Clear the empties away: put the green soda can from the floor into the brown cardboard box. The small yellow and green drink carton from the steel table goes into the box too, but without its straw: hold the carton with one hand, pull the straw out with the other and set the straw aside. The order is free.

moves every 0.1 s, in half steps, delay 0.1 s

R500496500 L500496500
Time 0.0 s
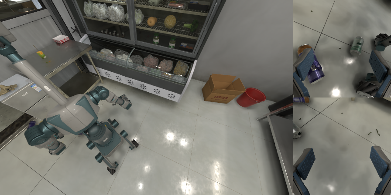C555 R370810447412548495485481597096e444737390 L256809344539549578590462479096e302743280

R489482499 L500486506
R475462498499498498496 L496468516503502503500
R460442498499496496500 L494452524
R450426499499494496494 L492440531503502503496
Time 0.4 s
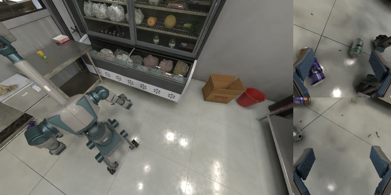C555 R367805447413549494483482597093e445736390 L255805346539549578590463478096e302743280

R442416499497494497500 L491430537503504505500
R440412499497494497497 L490426540504504507496
R437410498497494497500 L489424542506504507500
R435410497497494497500 L489420544505504505500
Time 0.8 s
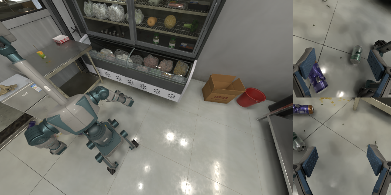C555 R353787447415552490478484596087e450731396 L253790355539549578591468475091e303744280

R435412497497494497500 L489422542505504505500
R435412497499494496495 L489422542506504507497
R435412497499494496500 L489422544506504507500
R435412497497494497497 L491424544503504505500
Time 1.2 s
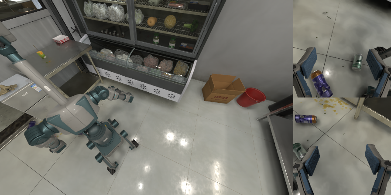C555 R338768446418555485474486595082e449728407 L250773365539548579592473471088e301743284

R434412495497494497500 L491422544503504505500
R434412495497494497500 L489422544506504507497
R432412495497494497500 L489422544506504507500
R430412494499494496495 L489422544505504505500
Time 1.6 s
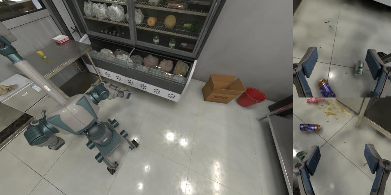C555 R324749446420557481469489595079e440726419 L248757375539548579592479468085e296742290

R431412491499494496500 L489422544505504505500
R432414493497494497497 L491424544506504507496
R432416493497494497500 L491424544504504507500
R431416491499494496500 L489424544504504507500
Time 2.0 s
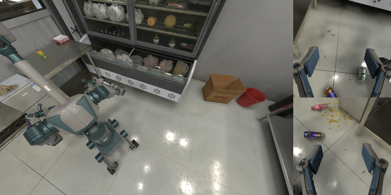C555 R308731444423559476465492593072e424724430 L246741385539547579592484464081e289738298

R429414490499494496500 L489422544506504507500
R429414490497494497495 L491422544506502507500
R431416489497494497500 L491424546503502505500
R431416489499494496497 L491424546504504507496
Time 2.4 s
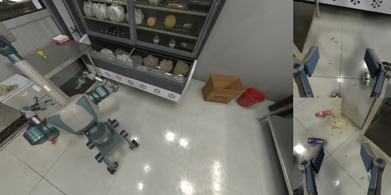C555 R292713443426561471460495592067e403719439 L243724395539547579592490461081e281732307

R428416488499494496500 L491424546506504507500
R428416488499494496500 L491422546506504507495
R430418487499496498500 L493426543504504507500
R433422489499496498496 L492432539503502505500
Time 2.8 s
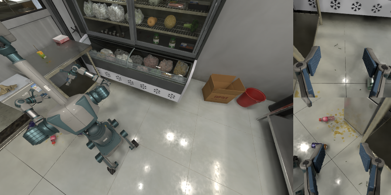C555 R276695440430563467456498590064e381708443 L241708406539546579591496458076e274723317

R441432489499496496500 L495442535503502505500
R452442490 L496450530503502505500
R469462494498498501500 L497466519
R489482497 L500484506502500501500
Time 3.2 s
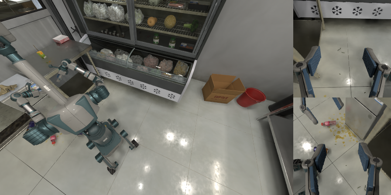C555 R263682438433565464453500588060e364695443 L239696414539546579590500456076e269714325

hold
hold
hold
R502498499
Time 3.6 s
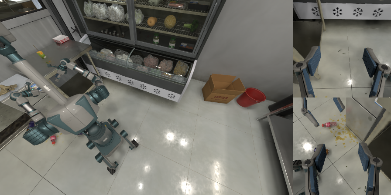C555 R263681438433564463453500588060e362693442 L239696414539546580590500456076e269713326

L502496499
R502496499 L503494497
hold
hold
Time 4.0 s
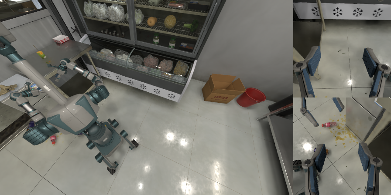C555 R263681438432564464453500588060e362693442 L239696414539546580590500456076e269714326

L502496499
hold
R503494497 L502494499
R503484497e497490495 L501484498e502486506
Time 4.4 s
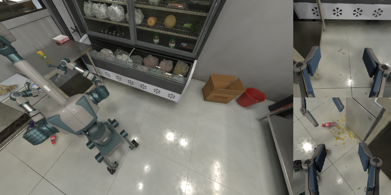C555 R263681438432564464453500588060e362693442 L239695414539546580590500456076e269714326

R504468499502500501500e493476488 L501468498501500502500e503470505
R503454497e493462481 L503454497e504452501
R503446495e492452479 L505446497e504442499
R501442498e490448480 L504440499e504438501
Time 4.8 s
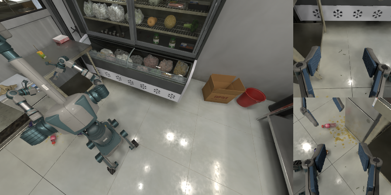C555 R263673438432564464453499588060e362688441 L240688414539546580590501456076e269708326

R502450499e492450479 L502448499500500500500e504440501
R502456499e497454480 L502458499e506444498
R502458499e497454482 L502460499e508446498
R501458498e497454482 L502458499e506444500
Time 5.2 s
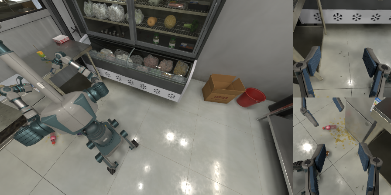C555 R263663438432564464453499588060e361677437 L240677414539546580590501456076e271695326

R501458498e497452482 L501456498e506444498
R502458499e498452484 L499458498e506444498
R502460499e498454484 L501462498e506446498
R501464498e498456484 L502466499e508448498
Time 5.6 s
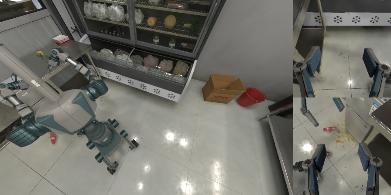C555 R263654438432564464453499588060e361666433 L240668414539546580590501456076e272683325

R502462499e497454482 L502462499e506446500
R502462499e495454483 L501460498e506446500
R502464499e495454483 L501462498e506446500
R500466500e495454481 L502466499e507446502
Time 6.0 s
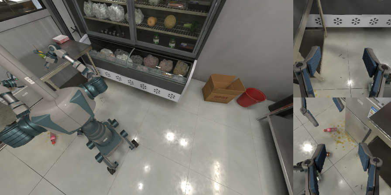C555 R263646438432564464453499588060e360657430 L240661414539546580590501456076e274673324

R500472500e494458479 L502474499e509448502
R502484499e495468481 L502484499499500498500e509458502
R501496498499500498500e494486485 L502496499498500499500
hold
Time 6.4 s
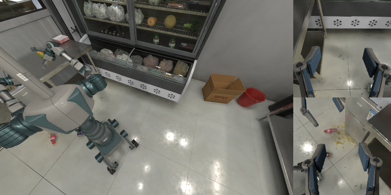C555 R263642438432564464452499588060e360649426 L240656414539545580590500456076e276663324

hold
hold
hold
hold
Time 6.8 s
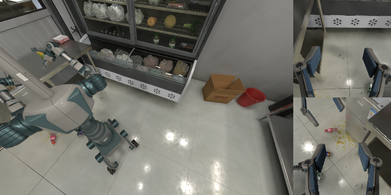C555 R263643438433565464452500588060e360649425 L239657414539546580590500456076e276663324

B500495501
B500486503
B499476506
B499468507
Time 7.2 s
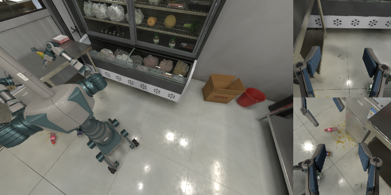C555 R263642439433565464452500588060e361649427 L240657415539546580590500456076e278663326

B499460509
B499453511
B498447512
B498442513
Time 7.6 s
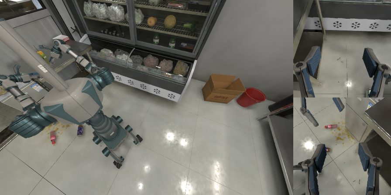C555 R272642448434565462450500587060e370649439 L250657423537546581591500459076e289663335

B498439514
B499435515
B499432515
B498431515
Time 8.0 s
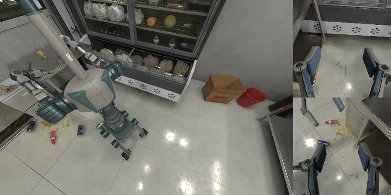C555 R287642465436565459446500584060e383649457 L265657439533546583593500463076e307663351

B498432515
B499433515
B499437514
B498441513
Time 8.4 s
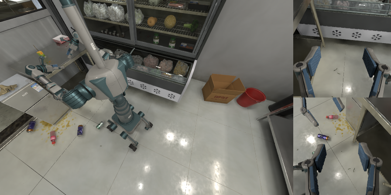C555 R301642483438564455442500581060e397649479 L281657456529546584595500468076e326663369

B498446512
B499453511
B499459509
B499467508
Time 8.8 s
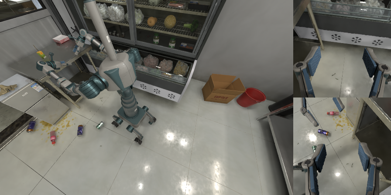C555 R311642497439564453439500579060e407649497 L292656469526546585596500471076e340663384

B499475506
B500484503
B500493501
B503498501
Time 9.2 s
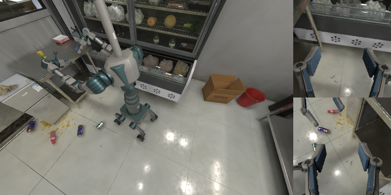C555 R315642503440564452438500578060e411649505 L296656474524546585596500472076e347663391

B508499502
B516499503
B523497504
B530496505
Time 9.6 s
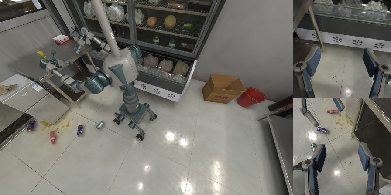C555 R310642503440565452437500578060e408649508 L291656475524546586596500473076e344663393

B537495507
B543495508
B548496509
B554496510
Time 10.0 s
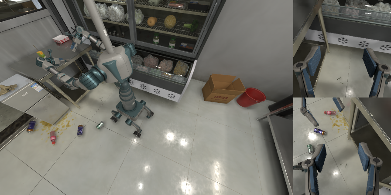C555 R294642511441564451436500576060e394649517 L276656483522546586597500475076e333663401

B558495510
B561494511
B564494512
B567493512
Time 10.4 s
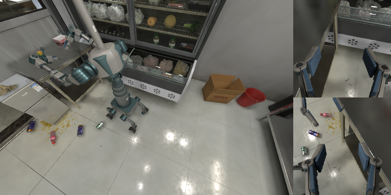C555 R269642522443565449433500574060e370649530 L252657492519546587598500478076e312663412

B569493512
B570493513
B570493513
B569493513
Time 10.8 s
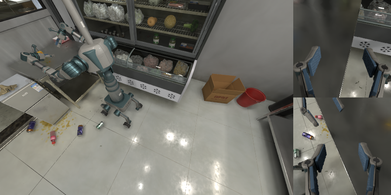C555 R244643532445565447431500572060e341649545 L228657502516546587598500482076e287663425

B569494513
B566494512
B564494511
B560494511
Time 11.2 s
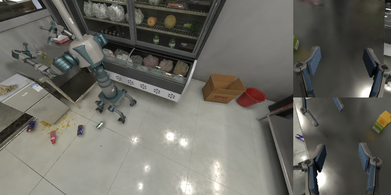C555 R211643543448565445427500569060e311649559 L196657512513546588599500486076e262663437

B557494510
B552494509
B546495509
B541496508
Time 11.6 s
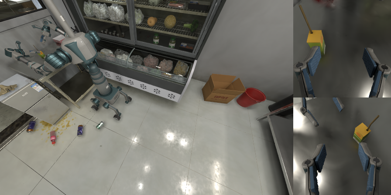C555 R187643550449565443425500567060e285649570 L173657519510546588599500489076e241663447

B536497506
B528497505
B521498504
B514498503
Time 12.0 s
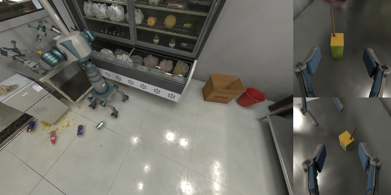C555 R173643554450565442424500565060e269649576 L160657523508546588600500491076e227663452

B507499501
hold
hold
hold
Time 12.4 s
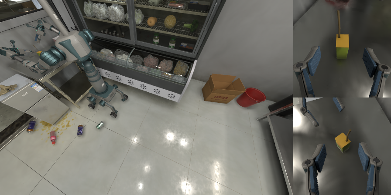C555 R171642555450564442424500565060e265649577 L158657524508546588600500491076e224663453

hold
L502498499
hold
hold
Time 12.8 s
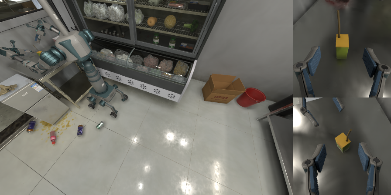C555 R170642555450565442424500565060e266649577 L157657524508546588600500491076e224663453

hold
R502498499500500500494 L502500499500500500496
R497506497 L502522501
R490516494500500500486 L504548507500500500491
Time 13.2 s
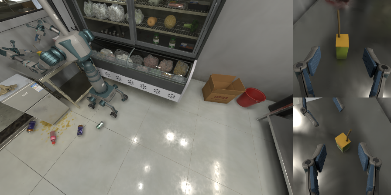C555 R170643555450565442424500565055e265649577 L157658524508546588600500491074e224663453

R485524491 L505568519
R483526492500500500490 L505576534500498500495
R485526491 L506566554
R485524491501500502492 L509548566501498502497
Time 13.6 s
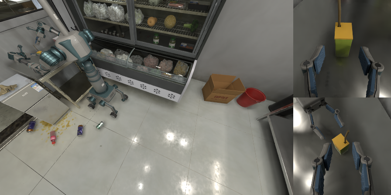C555 R166649553451565442424500565037e265649575 L158673529508546588600499492062e227667455

R486522493 L510526560
R490518494 L507510544
R495508495 L504500524
R501500498
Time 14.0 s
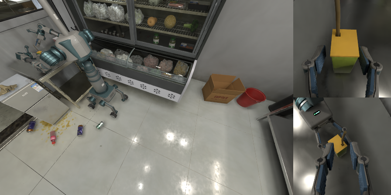C555 R163654552451564442424500565030e264649573 L159679541507546589600500492060e229666461

L504496499500500500500
L503496497500500500471
hold
hold
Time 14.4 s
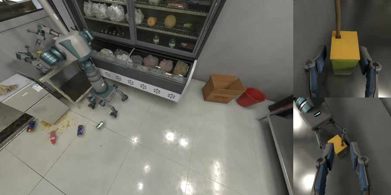C555 R163654552450564442424500565030e264649573 L159679541507546589600500492052e229665462

hold
hold
hold
L504496499500500500496
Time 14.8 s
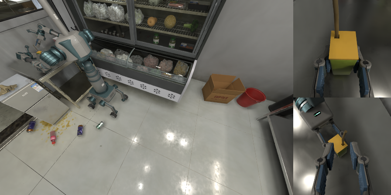C555 R163654552450564442424500565030e264649573 L159679541507546589600500492033e229665462

hold
R504494499 L506494498
hold
hold
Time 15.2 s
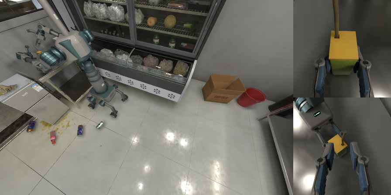C555 R163654552450564442424500565030e264649573 L159679541507546589600500492033e229666462

hold
R491512484
R480528470500500500492
R477532467
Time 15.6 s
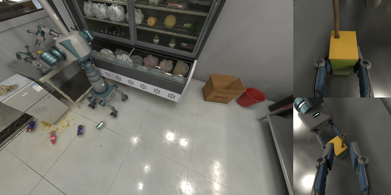C555 R161656549450564442424500565030e263649572 L159679541507546589600500492033e229666462

R480526472
R491514484
R500502494
hold
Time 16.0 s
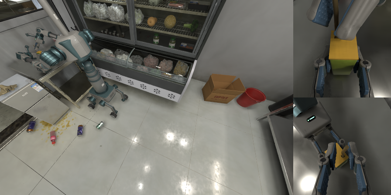C555 R157661545451565442424500565022e261648567 L159679541507546589600500492033e229666462

R504496501500500500478
hold
hold
R504496499
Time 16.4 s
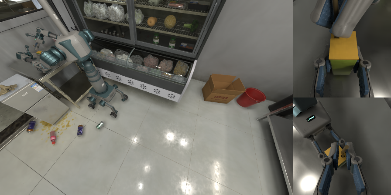C555 R157661545451565442424500565006e261648567 L159679541507546589600500492033e229666462

hold
hold
hold
hold
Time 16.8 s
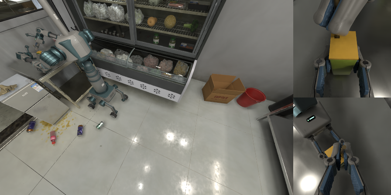C555 R157661545451565442424500565004e261648567 L159679541507546589600500492033e229666462

R504474499
R504452499
R504442499
R504442501
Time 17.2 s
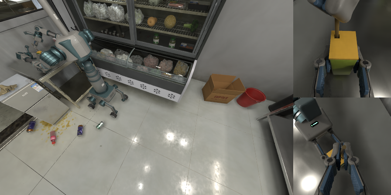C555 R157655545451565442424500565004e260646567 L159679541507546589600500492033e229666462

R504442501
R504444499
R504444499
R504446499
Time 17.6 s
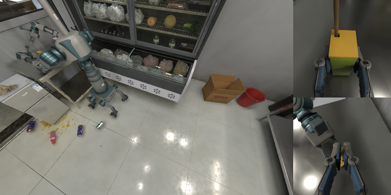C555 R157643545451565442424500565004e259639567 L159679541507546589600500492033e229666462

R504466499
hold
hold
hold
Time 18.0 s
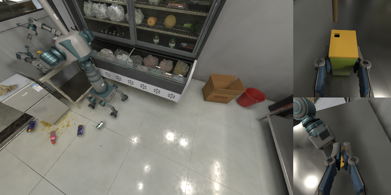C555 R157638545451565442424500565004e258634567 L159679541507546589600500492033e229666462

hold
R506496498
hold
R506498500
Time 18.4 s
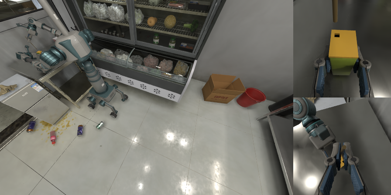C555 R157638545451565442424500565004e258634567 L159679541507546589600500492033e229666462

hold
hold
hold
R510496516506500500500
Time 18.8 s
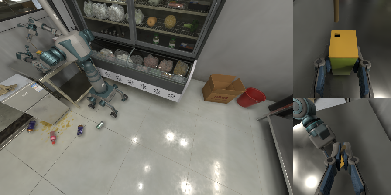C555 R158638545451565442424500565004e258635567 L159679541507546589600500492033e229666462

R517498533514498498500
R518502535524496496500
R516504529531494494500
R514508523538492494500
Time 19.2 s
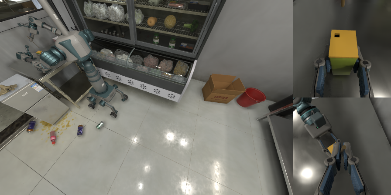C555 R160639551453573450422493563004e258633570 L159679541507546589600500492033e229666462

R514512521538494494500 L504494499
R514514521535494493500 L503488497
R512516522535494493500 L503480495
R511518520538494494500 L502474493
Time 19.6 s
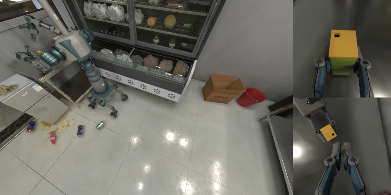C555 R162642556459586470418481555004e258628570 L159678541507546589600500492033e229666462

R511520520538494494500 L502470493
R511522520536492495500 L502468491
R511526518535492493500e500494492 L501468489498500501500
R513530517535494493500e498498494 L503466487494498500500
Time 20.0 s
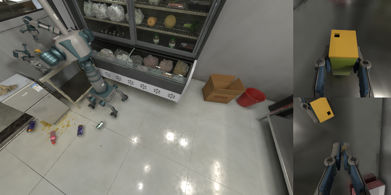C555 R164647561464593493415471543004e257627568 L159672540507546588600500492033e228665461

R511530518536494495500 L502464483489494499500
R511534518536494495500 L503466481488494501500
R510538516535494493500 L503468479486494502500
R509540516538494494500 L502472475485494500500
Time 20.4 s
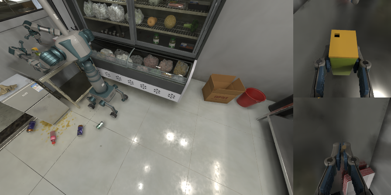C555 R165656565469593518411465530004e257629568 L159665536503553585600500496033e227663460

R508540514538492494500 L501474473487494499500
R510542514536492495500 L501478473488494501500
R508548514534494495500 L501482473488494501500
R508562514524496496500 L501488473490496501500
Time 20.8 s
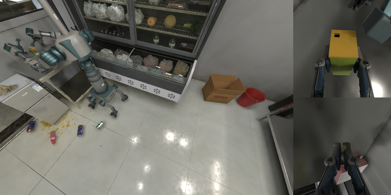C555 R166666568471586542408463515004e258634567 L158661530499561579600500501033e225662457

R509572512512498497500 L502492475490496501500
R509566510 L502494477490496501500
R506548509502500501500 L504492482494496500500
R505524505 L503494489496498499500
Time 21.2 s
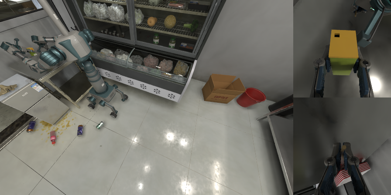C555 R167680571473583549407464510004e259642566 L158660524496567574600501505033e224662455

R504506501500500500500 L503496495
hold
hold
hold
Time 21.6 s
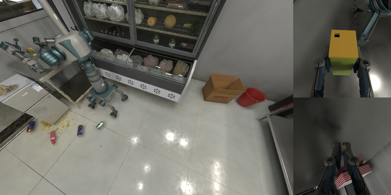C555 R167683571473583549408463510004e260644566 L158659523496568573600500505033e224662454

R504496501
L503498503
hold
hold
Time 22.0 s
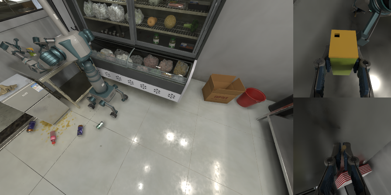C555 R167683571472583549408463510004e260644566 L158660524496568573600500505033e224662454

hold
R504494501500500500519
R506490500
R511472493e497486503
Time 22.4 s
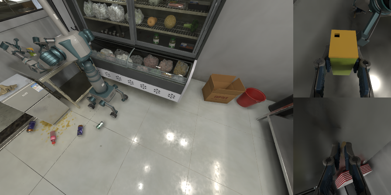C555 R168682571473583549408463510015e260644566 L158660524496568573600500505033e224662454

R515452486498500501500
R516452483486500502500
R516460481471502501500
R516468483465504499500
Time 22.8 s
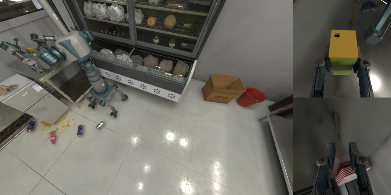C555 R170674568472586543408463513025e260642569 L158660524496568573600500505033e224662454

R516470483465504499507
R518472483465504501500
R520472482463502502511
R522476482463502502500
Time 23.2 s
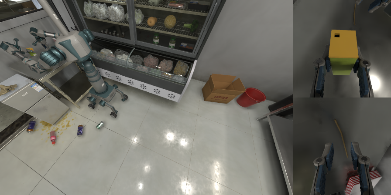C555 R173668564472594519408468525035e261642573 L158660524496568573600500505033e224662454

R522478480465504501505
R523478479465504501500e508508514
R525480479463504500505
R526482481463502500500
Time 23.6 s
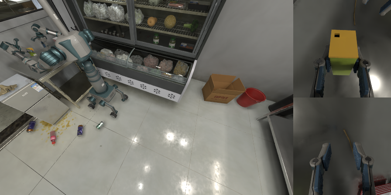C555 R178663559471596493410475535044e264645577 L158660524496568573600500505033e224662454

R526484481465502501505
R527486478465504501500
R529486476463504502505
R529488476463502502500
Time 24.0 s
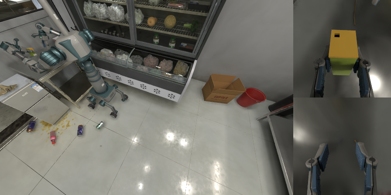C555 R183660555470590468411485543053e268651580 L158660524496568573600500505033e224662454

R529490478465502499505
R531492477465502499500
R531494477467502501500
R521496486480502501500
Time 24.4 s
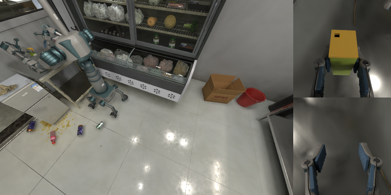C555 R189659550469578446412497547061e272660580 L158660524496568573600500505033e224662454

hold
R502496499
hold
hold
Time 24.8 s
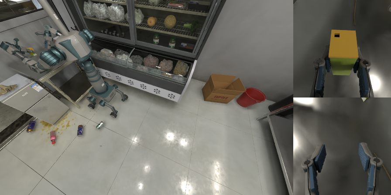C555 R191659549468574441412500548061e274664579 L158660524496568573600500505033e224662454

hold
R500496500
hold
hold
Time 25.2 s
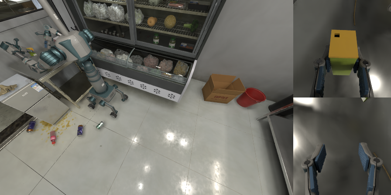C555 R191659549468575441412500547061e274663579 L158660524496568573600500505033e224662454

hold
B498500501
B491501502
B482502504
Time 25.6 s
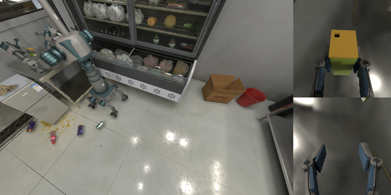C555 R191659548468575441412500547061e274663579 L159660523496568573600500505033e224662454

B472502507
B463503510
R503496497 B455503512
B448504513
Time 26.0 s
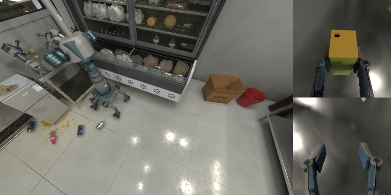C555 R202659539470574440411500545061e282663573 L170660513494568573600500508033e235662447

B442504514
B438504516
B435504517
B433505517
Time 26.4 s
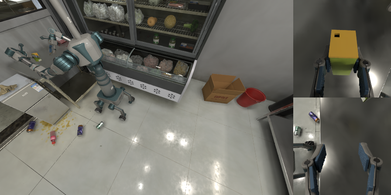C555 R223659522473575439409500541061e301663560 L193660495491568573599500512033e260662432

B432505517
B434505517
B437504517
B440504516
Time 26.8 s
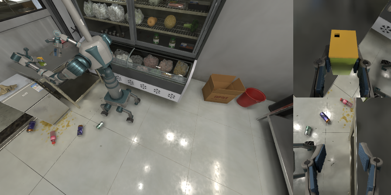C555 R248659504476575438407500536061e324663546 L219659475487568572598500518033e289662416

B446504514
B453504512
B459503510
B467502508
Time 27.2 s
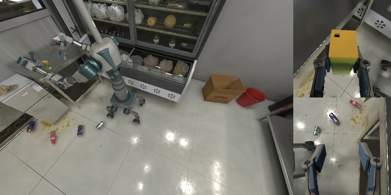C555 R268659490478575437405499532061e343663535 L241660460484568572598500522033e314662404

B477502506
B487501504
B496501503
B500503508
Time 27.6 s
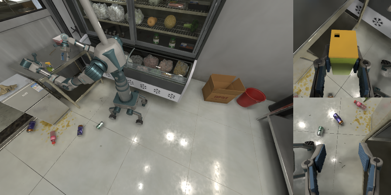C555 R276658485479575437405499531061e352663531 L249659455483568571597500523033e326662399

B502508517
B502514529
R504494491500500500500 B503519540
B503523549
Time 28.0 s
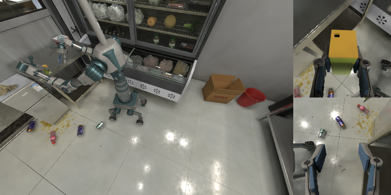C555 R273659473484574435403500524061e347663524 L248659441478569569595500530033e328662391

B503527558
B503530565
R503496497 B503532571
B503533574
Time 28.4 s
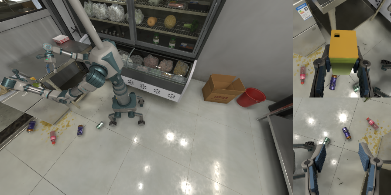C555 R267659431496574433400500506061e332663497 L248660394466568565588500547033e336662363

B503534577
B503535577
B503534576
B503533573
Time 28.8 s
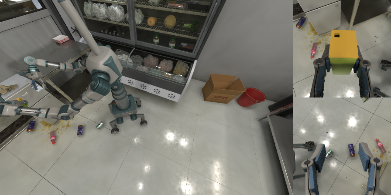C555 R272659379512574434402500482061e319663459 L262660339451568555575500566033e354662329

B503531569
B502528561
B502524553
B502520545
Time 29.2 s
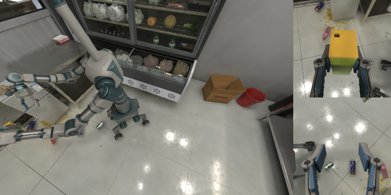C555 R286659336525575438407500463061e315663423 L284660295441568544560500580033e377662304

B502515535
B502511524
B501506513
hold
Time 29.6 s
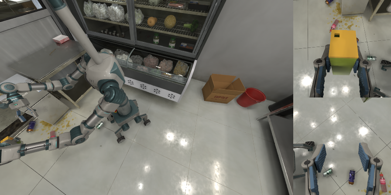C555 R295659317531575441411500454061e316664404 L297660276437568538552500585033e391662292

hold
hold
hold
hold
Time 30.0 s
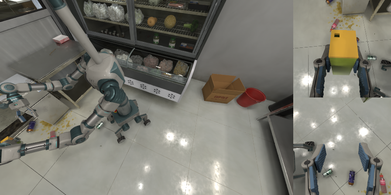C555 R295659317531574440411500454061e317664403 L297659276437568538552500585033e392662292

hold
hold
hold
hold
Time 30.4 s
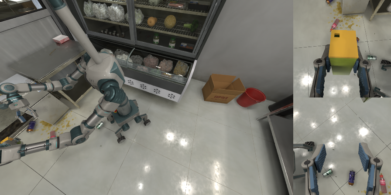C555 R295659317531574441411500454061e317663403 L298660276437568538552500585033e392662291

R507520512500506500503
R513546526500512500507
R516568535500516500500
R519576540500518500504
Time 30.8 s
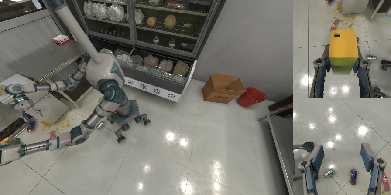C555 R297666320527574439409500459068e319669406 L298660276437568538552500585033e392662291

R520586544500520500500
R520590544500520500505
R521592546500520500500
R523590546500520500505
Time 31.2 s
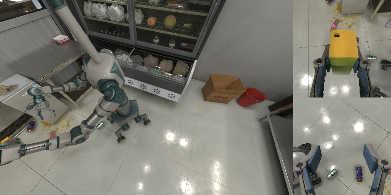C555 R301686330517574435403500474077e328684420 L297660276437568538552500585033e392662291

R523590546500522500500
R520590544500522500505
R520592544500520500500
R520592542500520500505
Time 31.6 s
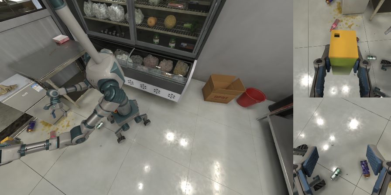C555 R305707340506574433400499490086e342696434 L297660276437568538552500585033e392662291

R520592542500522500500e565524551
R520592544500522500505
R518590545500522500500
R518592543500522500500
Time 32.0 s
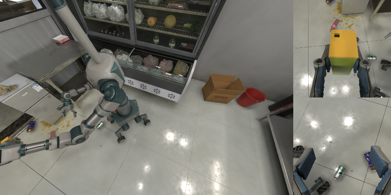C555 R309728349495574433400500506096e357702447 L297660276437568538552500585033e392662291

R519592540501522502500
R520592542502522501500e560506523
R518590543500520500500
R518592543500520500500
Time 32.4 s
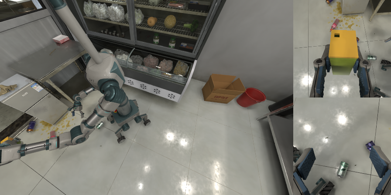C555 R313749359485575435403499522096e373704454 L297660276437568538552500585033e392662291

R518592543500522500500
R518590543501522502500
R518592543502522501500e536502495
R517592541502522499500
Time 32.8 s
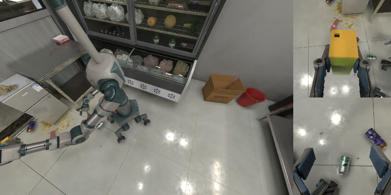C555 R316770368474574438407499538096e384705455 L297660276437568538552500585033e392661291

R515590541500522500500
R517584539501520502500
R513570534501516502500
R511554526500512500500
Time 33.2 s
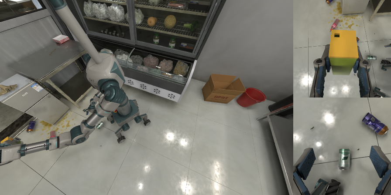C555 R320790377465574443414499552096e389705453 L297660276437568538552500585033e392662291

R506528515502508499500
hold
R500498500
hold
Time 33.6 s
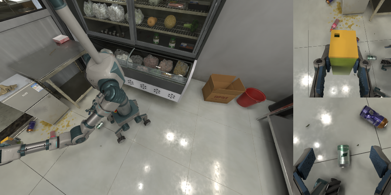C555 R321796380462575445417499556096e389706451 L297660276437568538552500585033e392662291

L502498501
R502504501e497506497 L502506501
R504514501e506516490 L502518499e493518504
R504526501e514530482 L502530499e489534505
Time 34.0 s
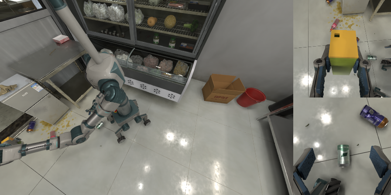C555 R321797380462575445417499556096e389706451 L298661276437568538552500585033e392662291

R502536501499500498500e513538480 L500540500501500498500e488546503
R503546503e509544479 L501546502e488552503
R502552501e503544479 L501552502e491558505
R502546501e502542483 L502546501e490556503
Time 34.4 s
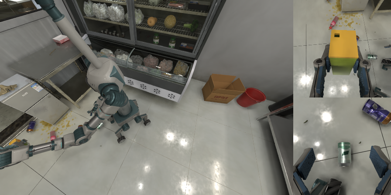C555 R322807381463575445417500555096e392714447 L297672276438569538552499586033e390672292

R502538501e507540486 L502538501e490552501
R501536502e505540486 L502536501e489548499
R501536502502500499500e505538488 L502536499e489548497
R502536499e503540489 L502538499e489550497
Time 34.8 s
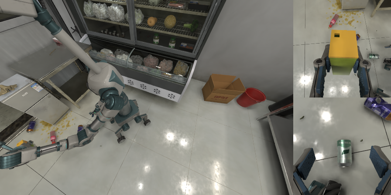C555 R322817381463575446417500555096e393723444 L297682276438569538552499585033e388685293

R502538501e503540489 L501538502e489550499
R501536502e503540489 L501536502e489550499
R500536500e503540487 L502534501e489550497
R500538500e503540487 L502536501e489550499
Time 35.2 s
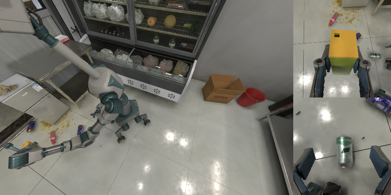C555 R322826381464576446417499555096e394731443 L297691276438569538552499586033e386697293

R500536500e501540489 L501536502502500499500e487548499
R500536500e499540488 L501536502e487550499
R499534498e501540487 L502534501e489550499
R498536499e500540485 L502534501e487550499
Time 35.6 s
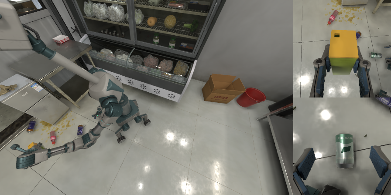C555 R322835381464576446417500555096e395740440 L297700276438569539552498586033e384708292

R498536499e500540485 L502532501e487550499
R495532497499500502500e502540485 L501530502499500502500e485548500
R495526497e506538484 L501522502e483544498
R495518497e507534481 L502514501e481536497
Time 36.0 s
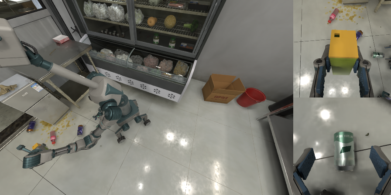C555 R322843381463575446417499555096e396748438 L297708276438568538552499586033e381720292

R493508496499500502500e506520482 Le485518500
R495498497e498506486 L502492501499502502500
Re496500493
R502500501
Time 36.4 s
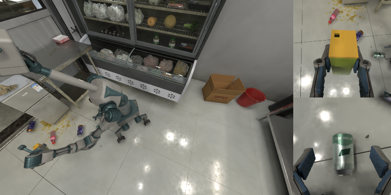C555 R320844379462574445417499555096e398753434 L298708276437568538552501585033e378724292

hold
hold
Re492502510
Re482502532
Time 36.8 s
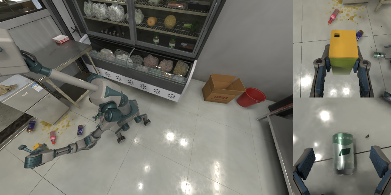C555 R320844379462575445417499555096e398753434 L298708276437568538552500585033e378724292

Re471502547 L501498502
R502498501e467500548
Re466500544
R502512501
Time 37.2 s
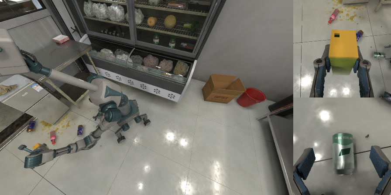C555 R320845379462575445417498555096e393753443 L298708276437568538552500585033e378724292

R499534498498500499500e449508511
R498552494e429512505
R497558495e413512500
R498562494
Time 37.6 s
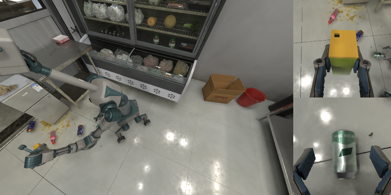C555 R320853378462574445417500556096e382754447 L298708276437568538552500585033e378724292

R499560496
R501560504501500498500
R497554505
R496544501502500499500
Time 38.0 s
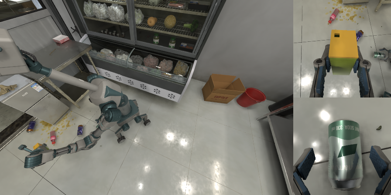C555 R319867378462574445417500556096e358755443 L298709276437568538552500585033e378724292

R499528496
R499510498502498499500
hold
hold
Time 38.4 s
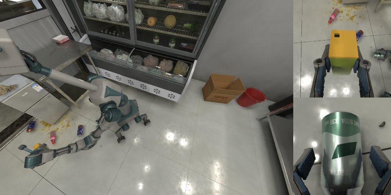C555 R318873378462574445417499556096e351756429 L297709276437568538552500585033e378724292

R502496499500500500467
R502496499
hold
hold
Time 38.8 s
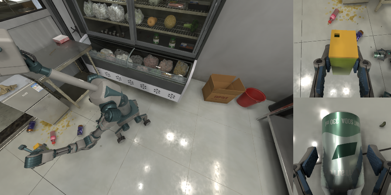C555 R318873378462574445417499556079e351756428 L298709276437568538552500585033e378724293

hold
hold
hold
hold
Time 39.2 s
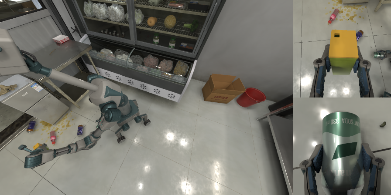C555 R318873378462574445417499556065e351756429 L298709276437568538552500585033e378724293

hold
R488474501 L501516498500486500500
R474452503 L501534498500474500500
R466442503 L506532498501474502500
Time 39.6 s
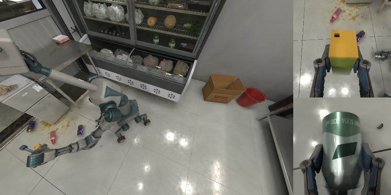C555 R316870378462575445417499556065e351756433 L298712276435568534546500589033e379726293

R467442499 L510526497500478500500
R466440497498500501500 L512526497500482500500
R461428500498492501500e570504521 L520530497498478501500
R451412509498482501500 L531538494500472500500
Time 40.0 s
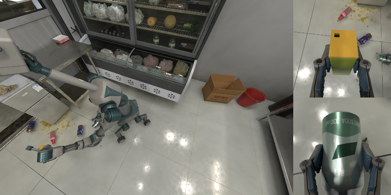C555 R309858378464575444416500555065e360755446 L299719275430568522531500595033e384734299

R446400508498476501500 L540544494501470502500
R451398503498470501500 L547546491500470500500
R457400503498468501500 L558546491500470500500
R459396503496466501500 L566546491500470500500
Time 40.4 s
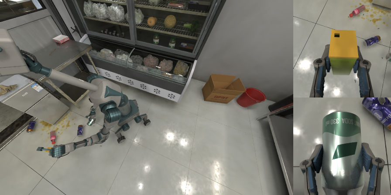C555 R298837379475574438407500537065e362752456 L309729273426567506508500600033e393744307

R466394503496464501500e423458554 L572546489500470500500
R470394504496464499500e423454545 L575544488500472500500
R472394505498464499500e429454537 L578542490500474500500
R474392505498464499500e433456528 L580540489500474500500
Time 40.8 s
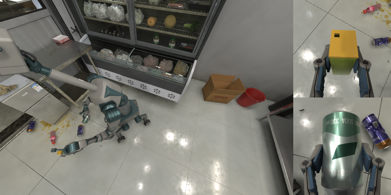C555 R291814380492573432401500511065e347743469 L325739271427567489486501599033e408753318

R481392505498464499500e438454525 L582540489500476500500
R485390506496464499500 L582536489500478500500
R491388506498464499500 L582534489500478500500
R496388507498462499500 L582534489502480499500
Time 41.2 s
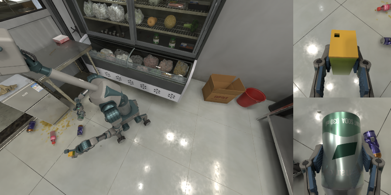C555 R287791382511572432401500484065e334732476 L343748269430567476468501595033e423757330

R502392506498464499500 L578530490500482500500e558502540
R506396507498466499500 L574528491500482500500e556498539
R508408506497470497500 L566524491500484500500
R510424506498474499500 L554518494500488500500
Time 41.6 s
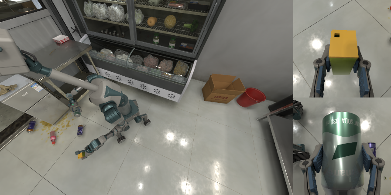C555 R288768383529571436409500458065e325723479 L360755267433567467455500589033e437757340

R507452502499484498500 L534510495
L514502498500498500500
hold
L500498500
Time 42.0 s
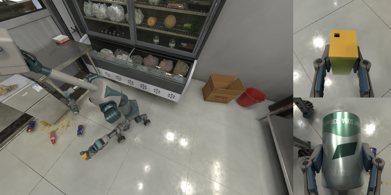C555 R289760383536571439414500450065e320719478 L366757266435567464452500587033e442756345

R502496499
hold
L502498499
R502496499 L501498496
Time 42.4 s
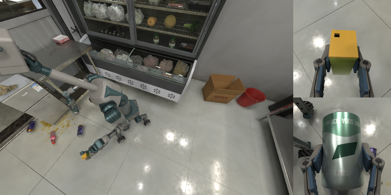C555 R289760383536570439414500450065e320719478 L365758266435567464452500587033e442756345

R501496498
hold
hold
hold
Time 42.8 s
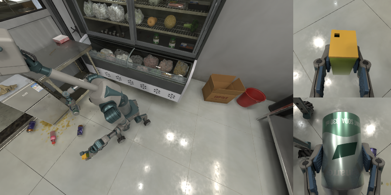C555 R289760383536570439414501450065e320719478 L365758266435567464452500587033e442756344

B500502502
L502498499 B499507507
B497515515
B495523522
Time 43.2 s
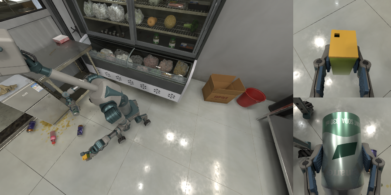C555 R290760380537570439414501448065e320719476 L368757264436567462450501587033e443756344

L505500497 B494530529
B493535536
B491540542
B489546549
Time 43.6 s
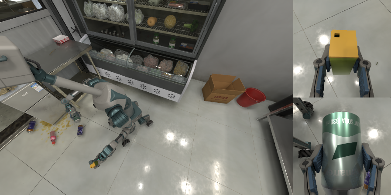C555 R303760356543570443420501440065e323719458 L392758249440567457442500581033e457756336

B488552554
B487556558
B485559562
B484562566
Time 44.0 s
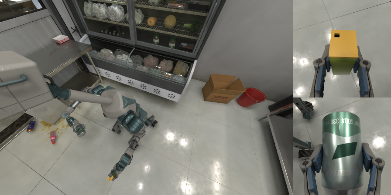C555 R330760320552571452431501427065e332719425 L436758229448567447429500570033e484756327

B484565568
B484567569
B483569571
B482569572
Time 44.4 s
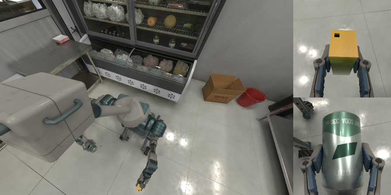C555 R371760282561570464448501415065e351719385 L494758215460567437416500554033e520756321

B483568572
B483567571
B484565568
B484562565
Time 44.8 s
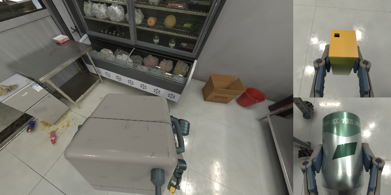C555 R422760253567571478468501405065e379719349 L557758215475567430406500534033e558756323

B486559561
B487555557
B488550553
B490544547
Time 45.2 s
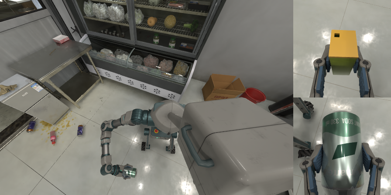C555 R469760237570571491486501401065e410719323 L608758224488567427401500516033e591756332

B491539541
B493533534
B494527528
B496520521
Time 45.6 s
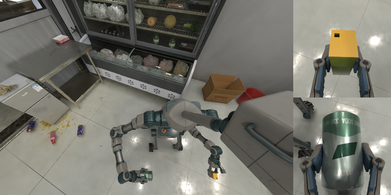C555 R500759232571571499498501400065e433719309 L640758236497567426400500504033e611756341

B498513513
B499506506
B501503503
B503505507
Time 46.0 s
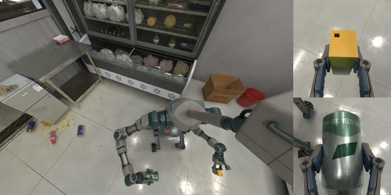C555 R509760231571571501501501400065e442719305 L649758240499567426400500501033e618756345

B506510513
B509517519
B512523525
B514527531
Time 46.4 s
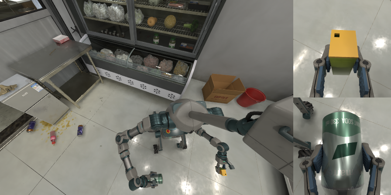C555 R520760226571570505506501400065e448719298 L660757241504567426400501496033e623756345

B516530536
R501496502 B518534542
B520538547
B522543552
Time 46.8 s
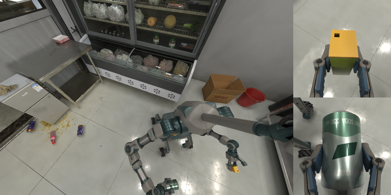C555 R552760215570570513518501402065e470719280 L688758248512567427401500484033e638756346

B524547556
B525551560
B527554564
B528557567
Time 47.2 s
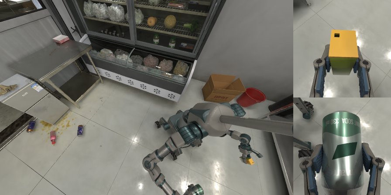C555 R600760207566570525535501406065e507719257 L729758263525567430406500467033e661756351

B529559570
B530561572
B530563574
B531564576
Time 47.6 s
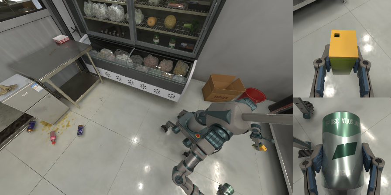C555 R661760208559570539555501416065e557719237 L774758291539567437415500447033e689756362

B531565577
B531566578
B531566577
B531565576
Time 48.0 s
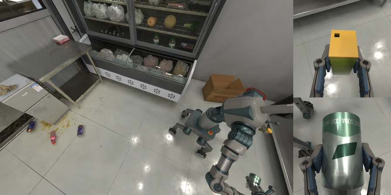C555 R724760225548571552573501432065e617719229 L815758332553567448430500429033e715756381

B531564577
B530562574
B529561572
B528559570
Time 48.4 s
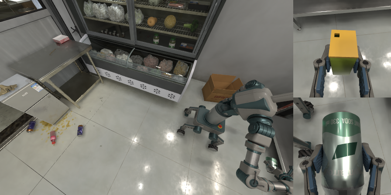C555 R781760256535571562587501450065e676719234 L844758381564567462448500414033e736756405

B528556567
B527554564
B526551561
B524548557
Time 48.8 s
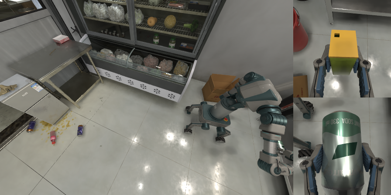C555 R823760293521570568595501469065e726719251 L860758428570567475467500406033e749756430

B522544552
B520539547
B518535542
B516531537
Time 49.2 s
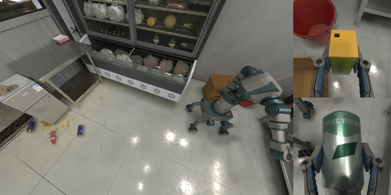C555 R850760326511571570599501484065e762719271 L866758466573567486482500402033e756756451

B514526532
B511521526
B509517520
B506512514
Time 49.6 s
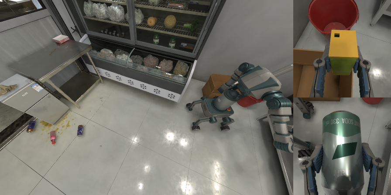C555 R864760348504571571600501493065e783719286 L866758488574567493491500400033e758756465

B503506508
hold
hold
hold
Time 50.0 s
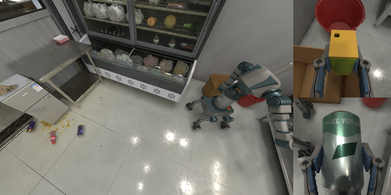C555 R866760353503571571600501495065e788719290 L866758493574567495493500400033e759756469

hold
hold
L492522508501504502500
L484550517501506504500
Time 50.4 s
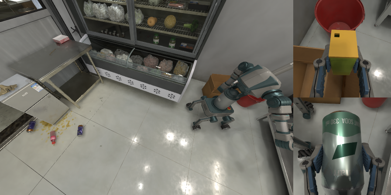C555 R866760353503570571600501495065e788719290 L865758493574567495493501400033e759756469

L479570522499508504500
L476584525502510506500
L474592528502512508500e466494536
L474594526502512508500e472494541
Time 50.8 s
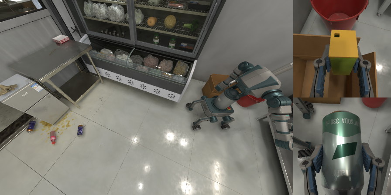C555 R866760353503570571600501495065e788719290 L861775498571570490486501401033e751755473

L473598524502512508500
L475598523502512508500
L477600523502512508500
L478598520502512508500
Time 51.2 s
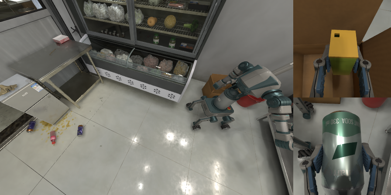C555 R866760353503570571600501495065e788719290 L856795503566574485477501403033e746754481

L478600518502510508500
L480600518502510508500
L482600517502512508500
L482600517502510508500
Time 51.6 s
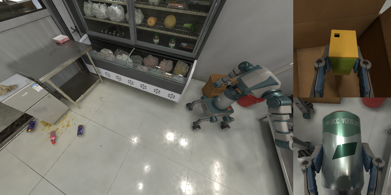C555 R866760353503570571600501495065e788719290 L851821507559578480468501405033e748754487

L483600515502506506500
L485600512
L485600512
L485598512
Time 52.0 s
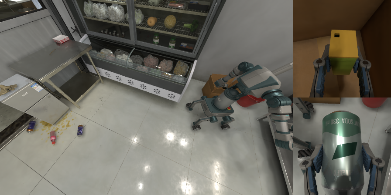C555 R866760353503570571600501495065e788719290 L848844510556580478464500407033e756755492

L488586509
L490572509
L491556506
L493540504
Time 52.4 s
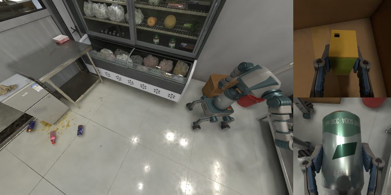C555 R866760353503571571600500495065e788719290 L846862513557579478464500407033e772756495

L496520501
hold
hold
hold
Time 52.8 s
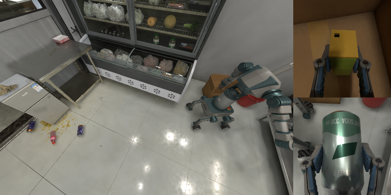C555 R866760353503570571600500495065e788719290 L846866513556580479464500407033e782755496

hold
hold
L497496497
hold
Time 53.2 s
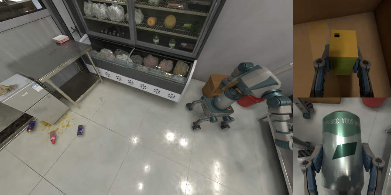C555 R866760353503570571600501495065e788719290 L846866513556580479464500407033e781755496

L499496498
hold
hold
L501496502500500500521
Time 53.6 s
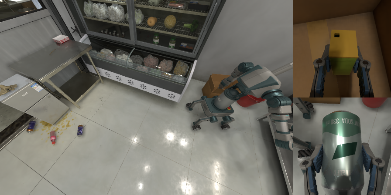C555 R866760353503570571600501495065e788719290 L846866512556580479464500407033e781756496

L501492502
L502470499
L503446495
L506424492
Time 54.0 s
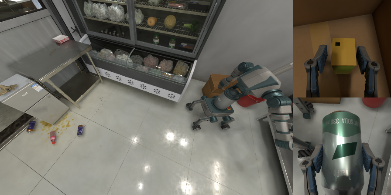C555 R866760353503570571600501495065e788719290 L846862513556580479464500407054e777756496

L508412490498500499500
L510402489
L511398487
L513396486
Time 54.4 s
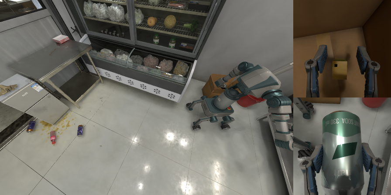C555 R866760353503570571600501495065e788719290 L848843511556580479464500407054e758755494

L513396488499498496500e459492494
L515398488498492494500e466492488
L517396485496490493500
L518398483495490491500
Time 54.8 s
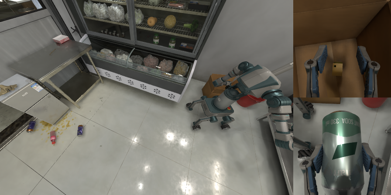C555 R866760353503570571600500495065e788719290 L851821507558579481468501405054e748753492

L518400483497490490500
L518398483498488492500
L520398482498488492500
L522400482498490492500
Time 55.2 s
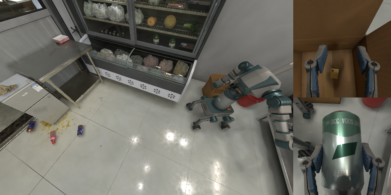C555 R866760353503570571600501495065e788719290 L855799503564575485476501403054e745753485

L522400480498490492500e516506475
L523400477498488492500e522508473
L525400477497488490500e532510465
L525406477497490490500e549512442
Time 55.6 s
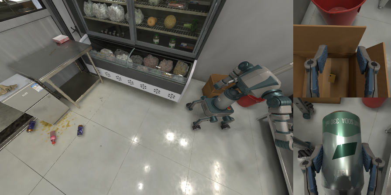C555 R866760353503570571600501495065e788719290 L860777499570571490484501401054e747754479

L523412477498490492500e555510442
L518426481498490494500
L515442486499492496500
L508468492
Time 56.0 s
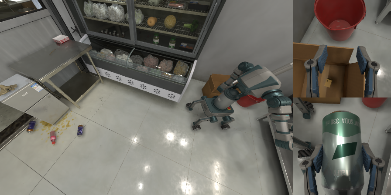C555 R866760353503570571600501495065e788719290 L864760494574567495492501400054e757756468

L503488497
hold
hold
hold
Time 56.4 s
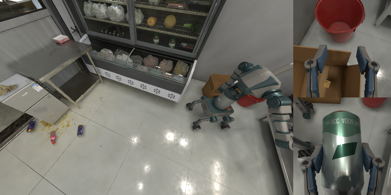C555 R866760353503570571600501495065e788719290 L865757493574567495493500400054e760756467

hold
L499500502
hold
L499498502
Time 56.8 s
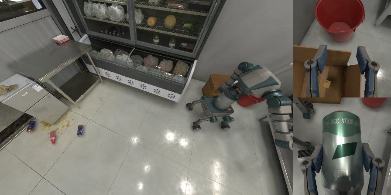C555 R866760353503570571600501495065e788719290 L865757493574567495493500400054e759756467

L499498502
hold
hold
B500499503
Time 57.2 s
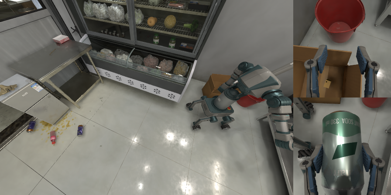C555 R866760353503570571600501495065e788719290 L865758493574567495493500400054e759756467

B500497513
B499494526
B499491539
B499488551
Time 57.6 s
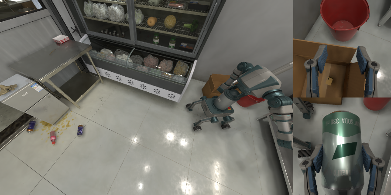C555 R869760358499570571600501501065e793719291 L861758498574567499499500400054e757756467

B500487560
B500485567
B499484572
B499484573
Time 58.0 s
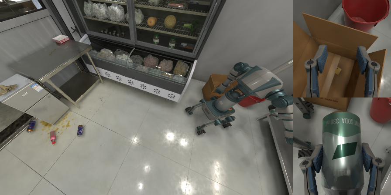C555 R879760377486571569598501520065e815719296 L844758513573567513517500402054e749756463

B499485572
B499485569
B499486562
B500488552
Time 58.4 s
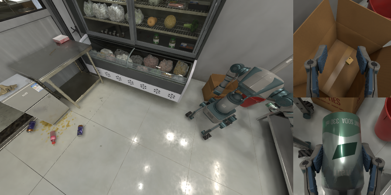C555 R884760401471571565591501540065e840719309 L821758526569567529538500408054e739756456

B500491541
B500494529
B499497515
B500499506
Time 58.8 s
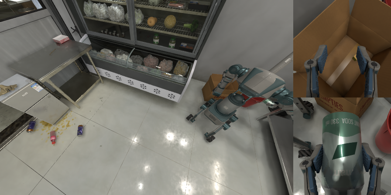C555 R886760414464570561586501551065e854719318 L808758531565567536549500413054e734756452

B501499507
B502497515
B502494524
B503492533
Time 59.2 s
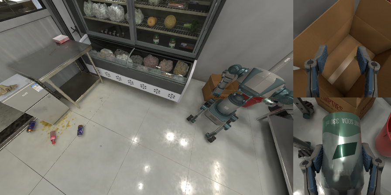C555 R886760418462571560584500554065e857719321 L804758533563567539552500414054e733756451

B504490541
B505489548
B506488554
B507487560
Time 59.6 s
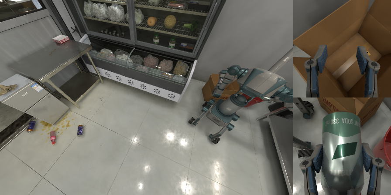C555 R887760434454570554577501564065e870719333 L791757537558567547563500422054e731756446

B508486565
B508485570
B508484574
B509483578
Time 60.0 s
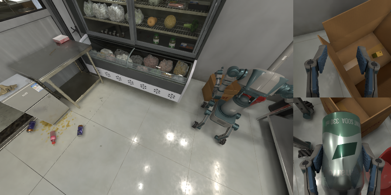C555 R883760460444570543562501579065e887719356 L768758540547567558577500437054e728756440

B509483579
B509482581
B509482580
B509482581
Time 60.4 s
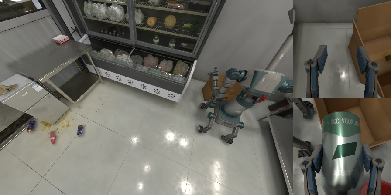C555 R873760488435570528541501591065e901719388 L741757538532567567590500457054e727756431

B509483579
B509484576
B509484573
B508485569
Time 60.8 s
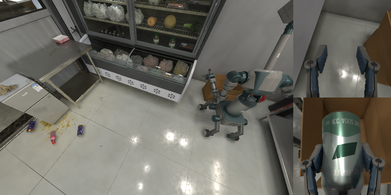C555 R856760513430570512517501598065e907719423 L716758530515567573598500480054e728756422

B507486565
B506487559
B505488552
B505490546
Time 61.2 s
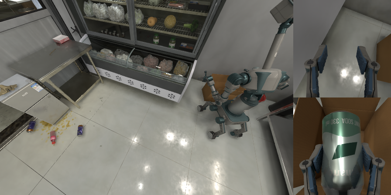C555 R838760529429571498498501600065e906719452 L698758519500567574600500499054e731756415

B504492539
B503493531
B502495522
B502497514
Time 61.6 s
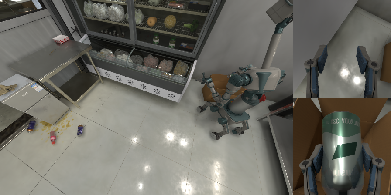C555 R827760536430571490487501599065e902719469 L688758511492567574599500511054e733756411

B501498506
hold
hold
hold
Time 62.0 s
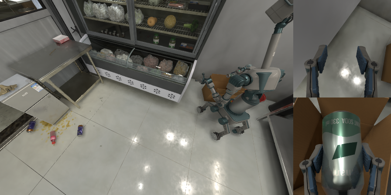C555 R825760537430570489485501599065e901719473 L687757509491567574599500512054e733756410

hold
R499520498501506496500
R497548497499512490500
R495568497499516488500
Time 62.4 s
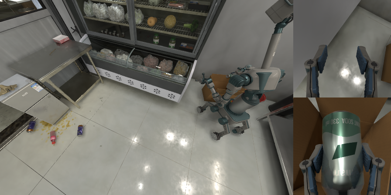C555 R825764537431572491489501599065e901719472 L687758510491567574599500512054e733756411

R498580499498518486500
R497590497497520482500
R497594497499520482500
R497594497499522482500
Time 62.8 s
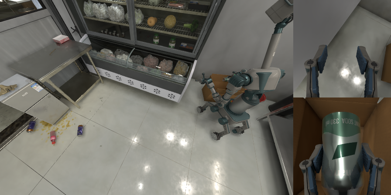C555 R824783537439579499503504600065e898725470 L687758510491567574599500512054e733756411

R497596497499522482500
R498596499499522482500
R499596498499522480500
R499596498499522480500
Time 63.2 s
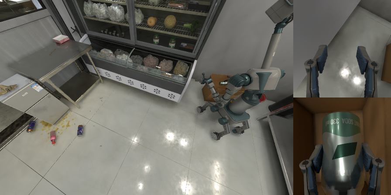C555 R824805537451587507519504598065e891733468 L687758510491567574599500512054e733756411

R498594499499522482500
R498594499499522482500
R499594498500520484500
R499594498501514487500e441532512
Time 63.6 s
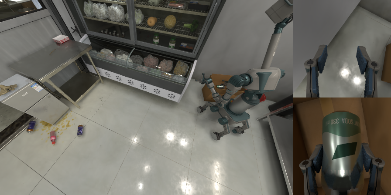C555 R824827537464593512535502594065e880742466 L687758510491567574599500512054e733756411

R498594499e441526520
R498592501
R499588498
R499574498
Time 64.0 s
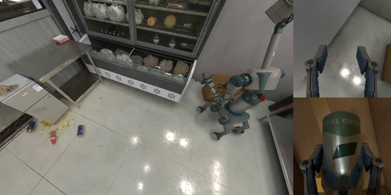C555 R823849536468594513539501592065e867748470 L687758510491567574599500512054e733756411

R499562498
R500546500
R500530500
R500514500
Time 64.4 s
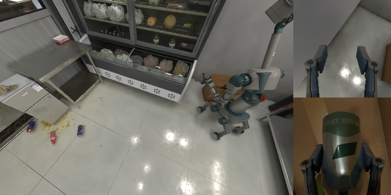C555 R823863536468594513539500592065e852751477 L687758510491567574599500512054e733756411

hold
hold
hold
hold
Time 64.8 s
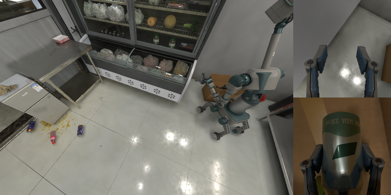C555 R823864536468594513539500592065e848750479 L687758510491567574599500512054e733756411

hold
R501492498
hold
R502494499
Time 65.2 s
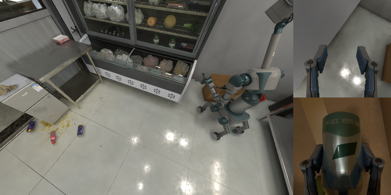C555 R823864536469594513539500592065e849750479 L687758510491567574599500512054e733756411

hold
hold
hold
R498494499500500500521
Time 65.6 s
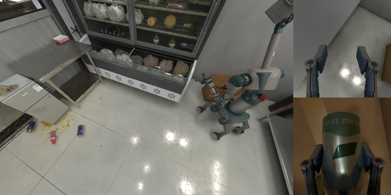C555 R824864536469594513539500592065e849750479 L687758510491567574599500512054e733756411

R498490499
R499470498
R500444500
R499420498
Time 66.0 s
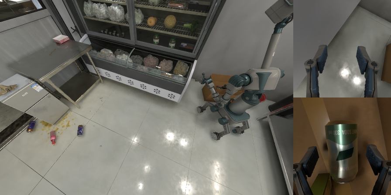C555 R823860536469594513539500592086e852751477 L687758510491567574599500512054e733756411

R501406498e579482469
R501398498e575476478
R500394500499498502500
R501394502500492506500
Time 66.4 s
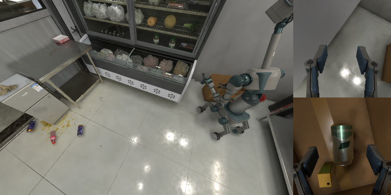C555 R824843536469594514539499592086e870747469 L687757510491567574599500512054e733756411

R502392499501486512500
R502392499500482516500
R501392502501478518500e554456510
R500392500501476520500
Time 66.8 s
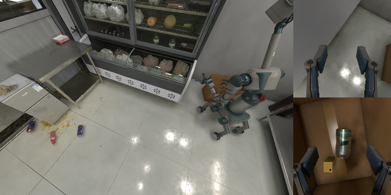C555 R824817537460591511529501596086e883740467 L687758510491567574599500512054e733756410

R500390500501476520500
R501390502501476520500
R501390502501476520500
R502388501501476520500
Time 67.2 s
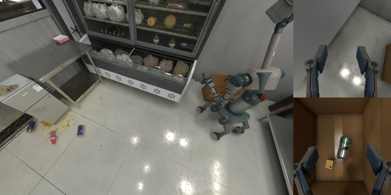C555 R824794537446584504511503599086e894730468 L687758510491567574599500512054e734756410

R502388501501476520500
R502392501501478520500
R502400501501480520500
R502414501502482516500
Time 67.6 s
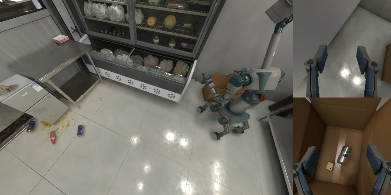C555 R825771537435576495494502600086e900721471 L687758510491567574599500512054e734756410

R501430502502484514500
R500458500
hold
hold
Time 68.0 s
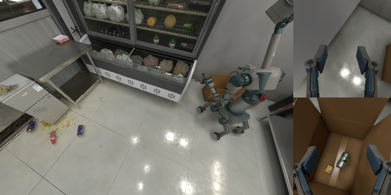C555 R825759537430571490486500599086e902718473 L687758510491567574599500512054e733756410

hold
hold
hold
R498498501
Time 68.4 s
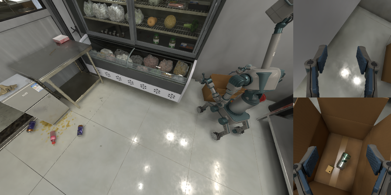C555 R825759537430570490486500599086e902718473 L687758510491567574599500512054e733756410

hold
R499498498
hold
hold
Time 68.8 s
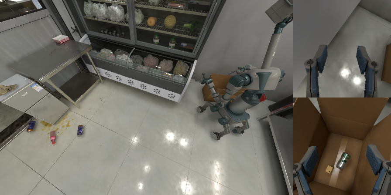C555 R825760537430570490486500599086e902718473 L687758510491567574599500512054e733756411

hold
hold
hold
hold
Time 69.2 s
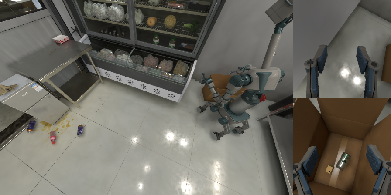C555 R825760537430570490486500599086e902718473 L687758510491567574599500512054e733756411

hold
hold
hold
hold
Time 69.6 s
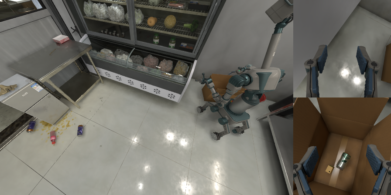C555 R825760537430570490486500599086e902718473 L687758510491567574599500512054e733756411

hold
hold
hold
hold
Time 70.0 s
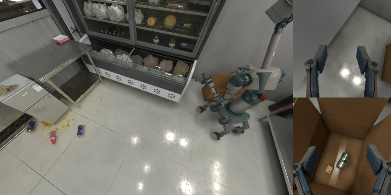C555 R825760537430570490486500599086e902718473 L687758510491567574599500512054e733756411

done
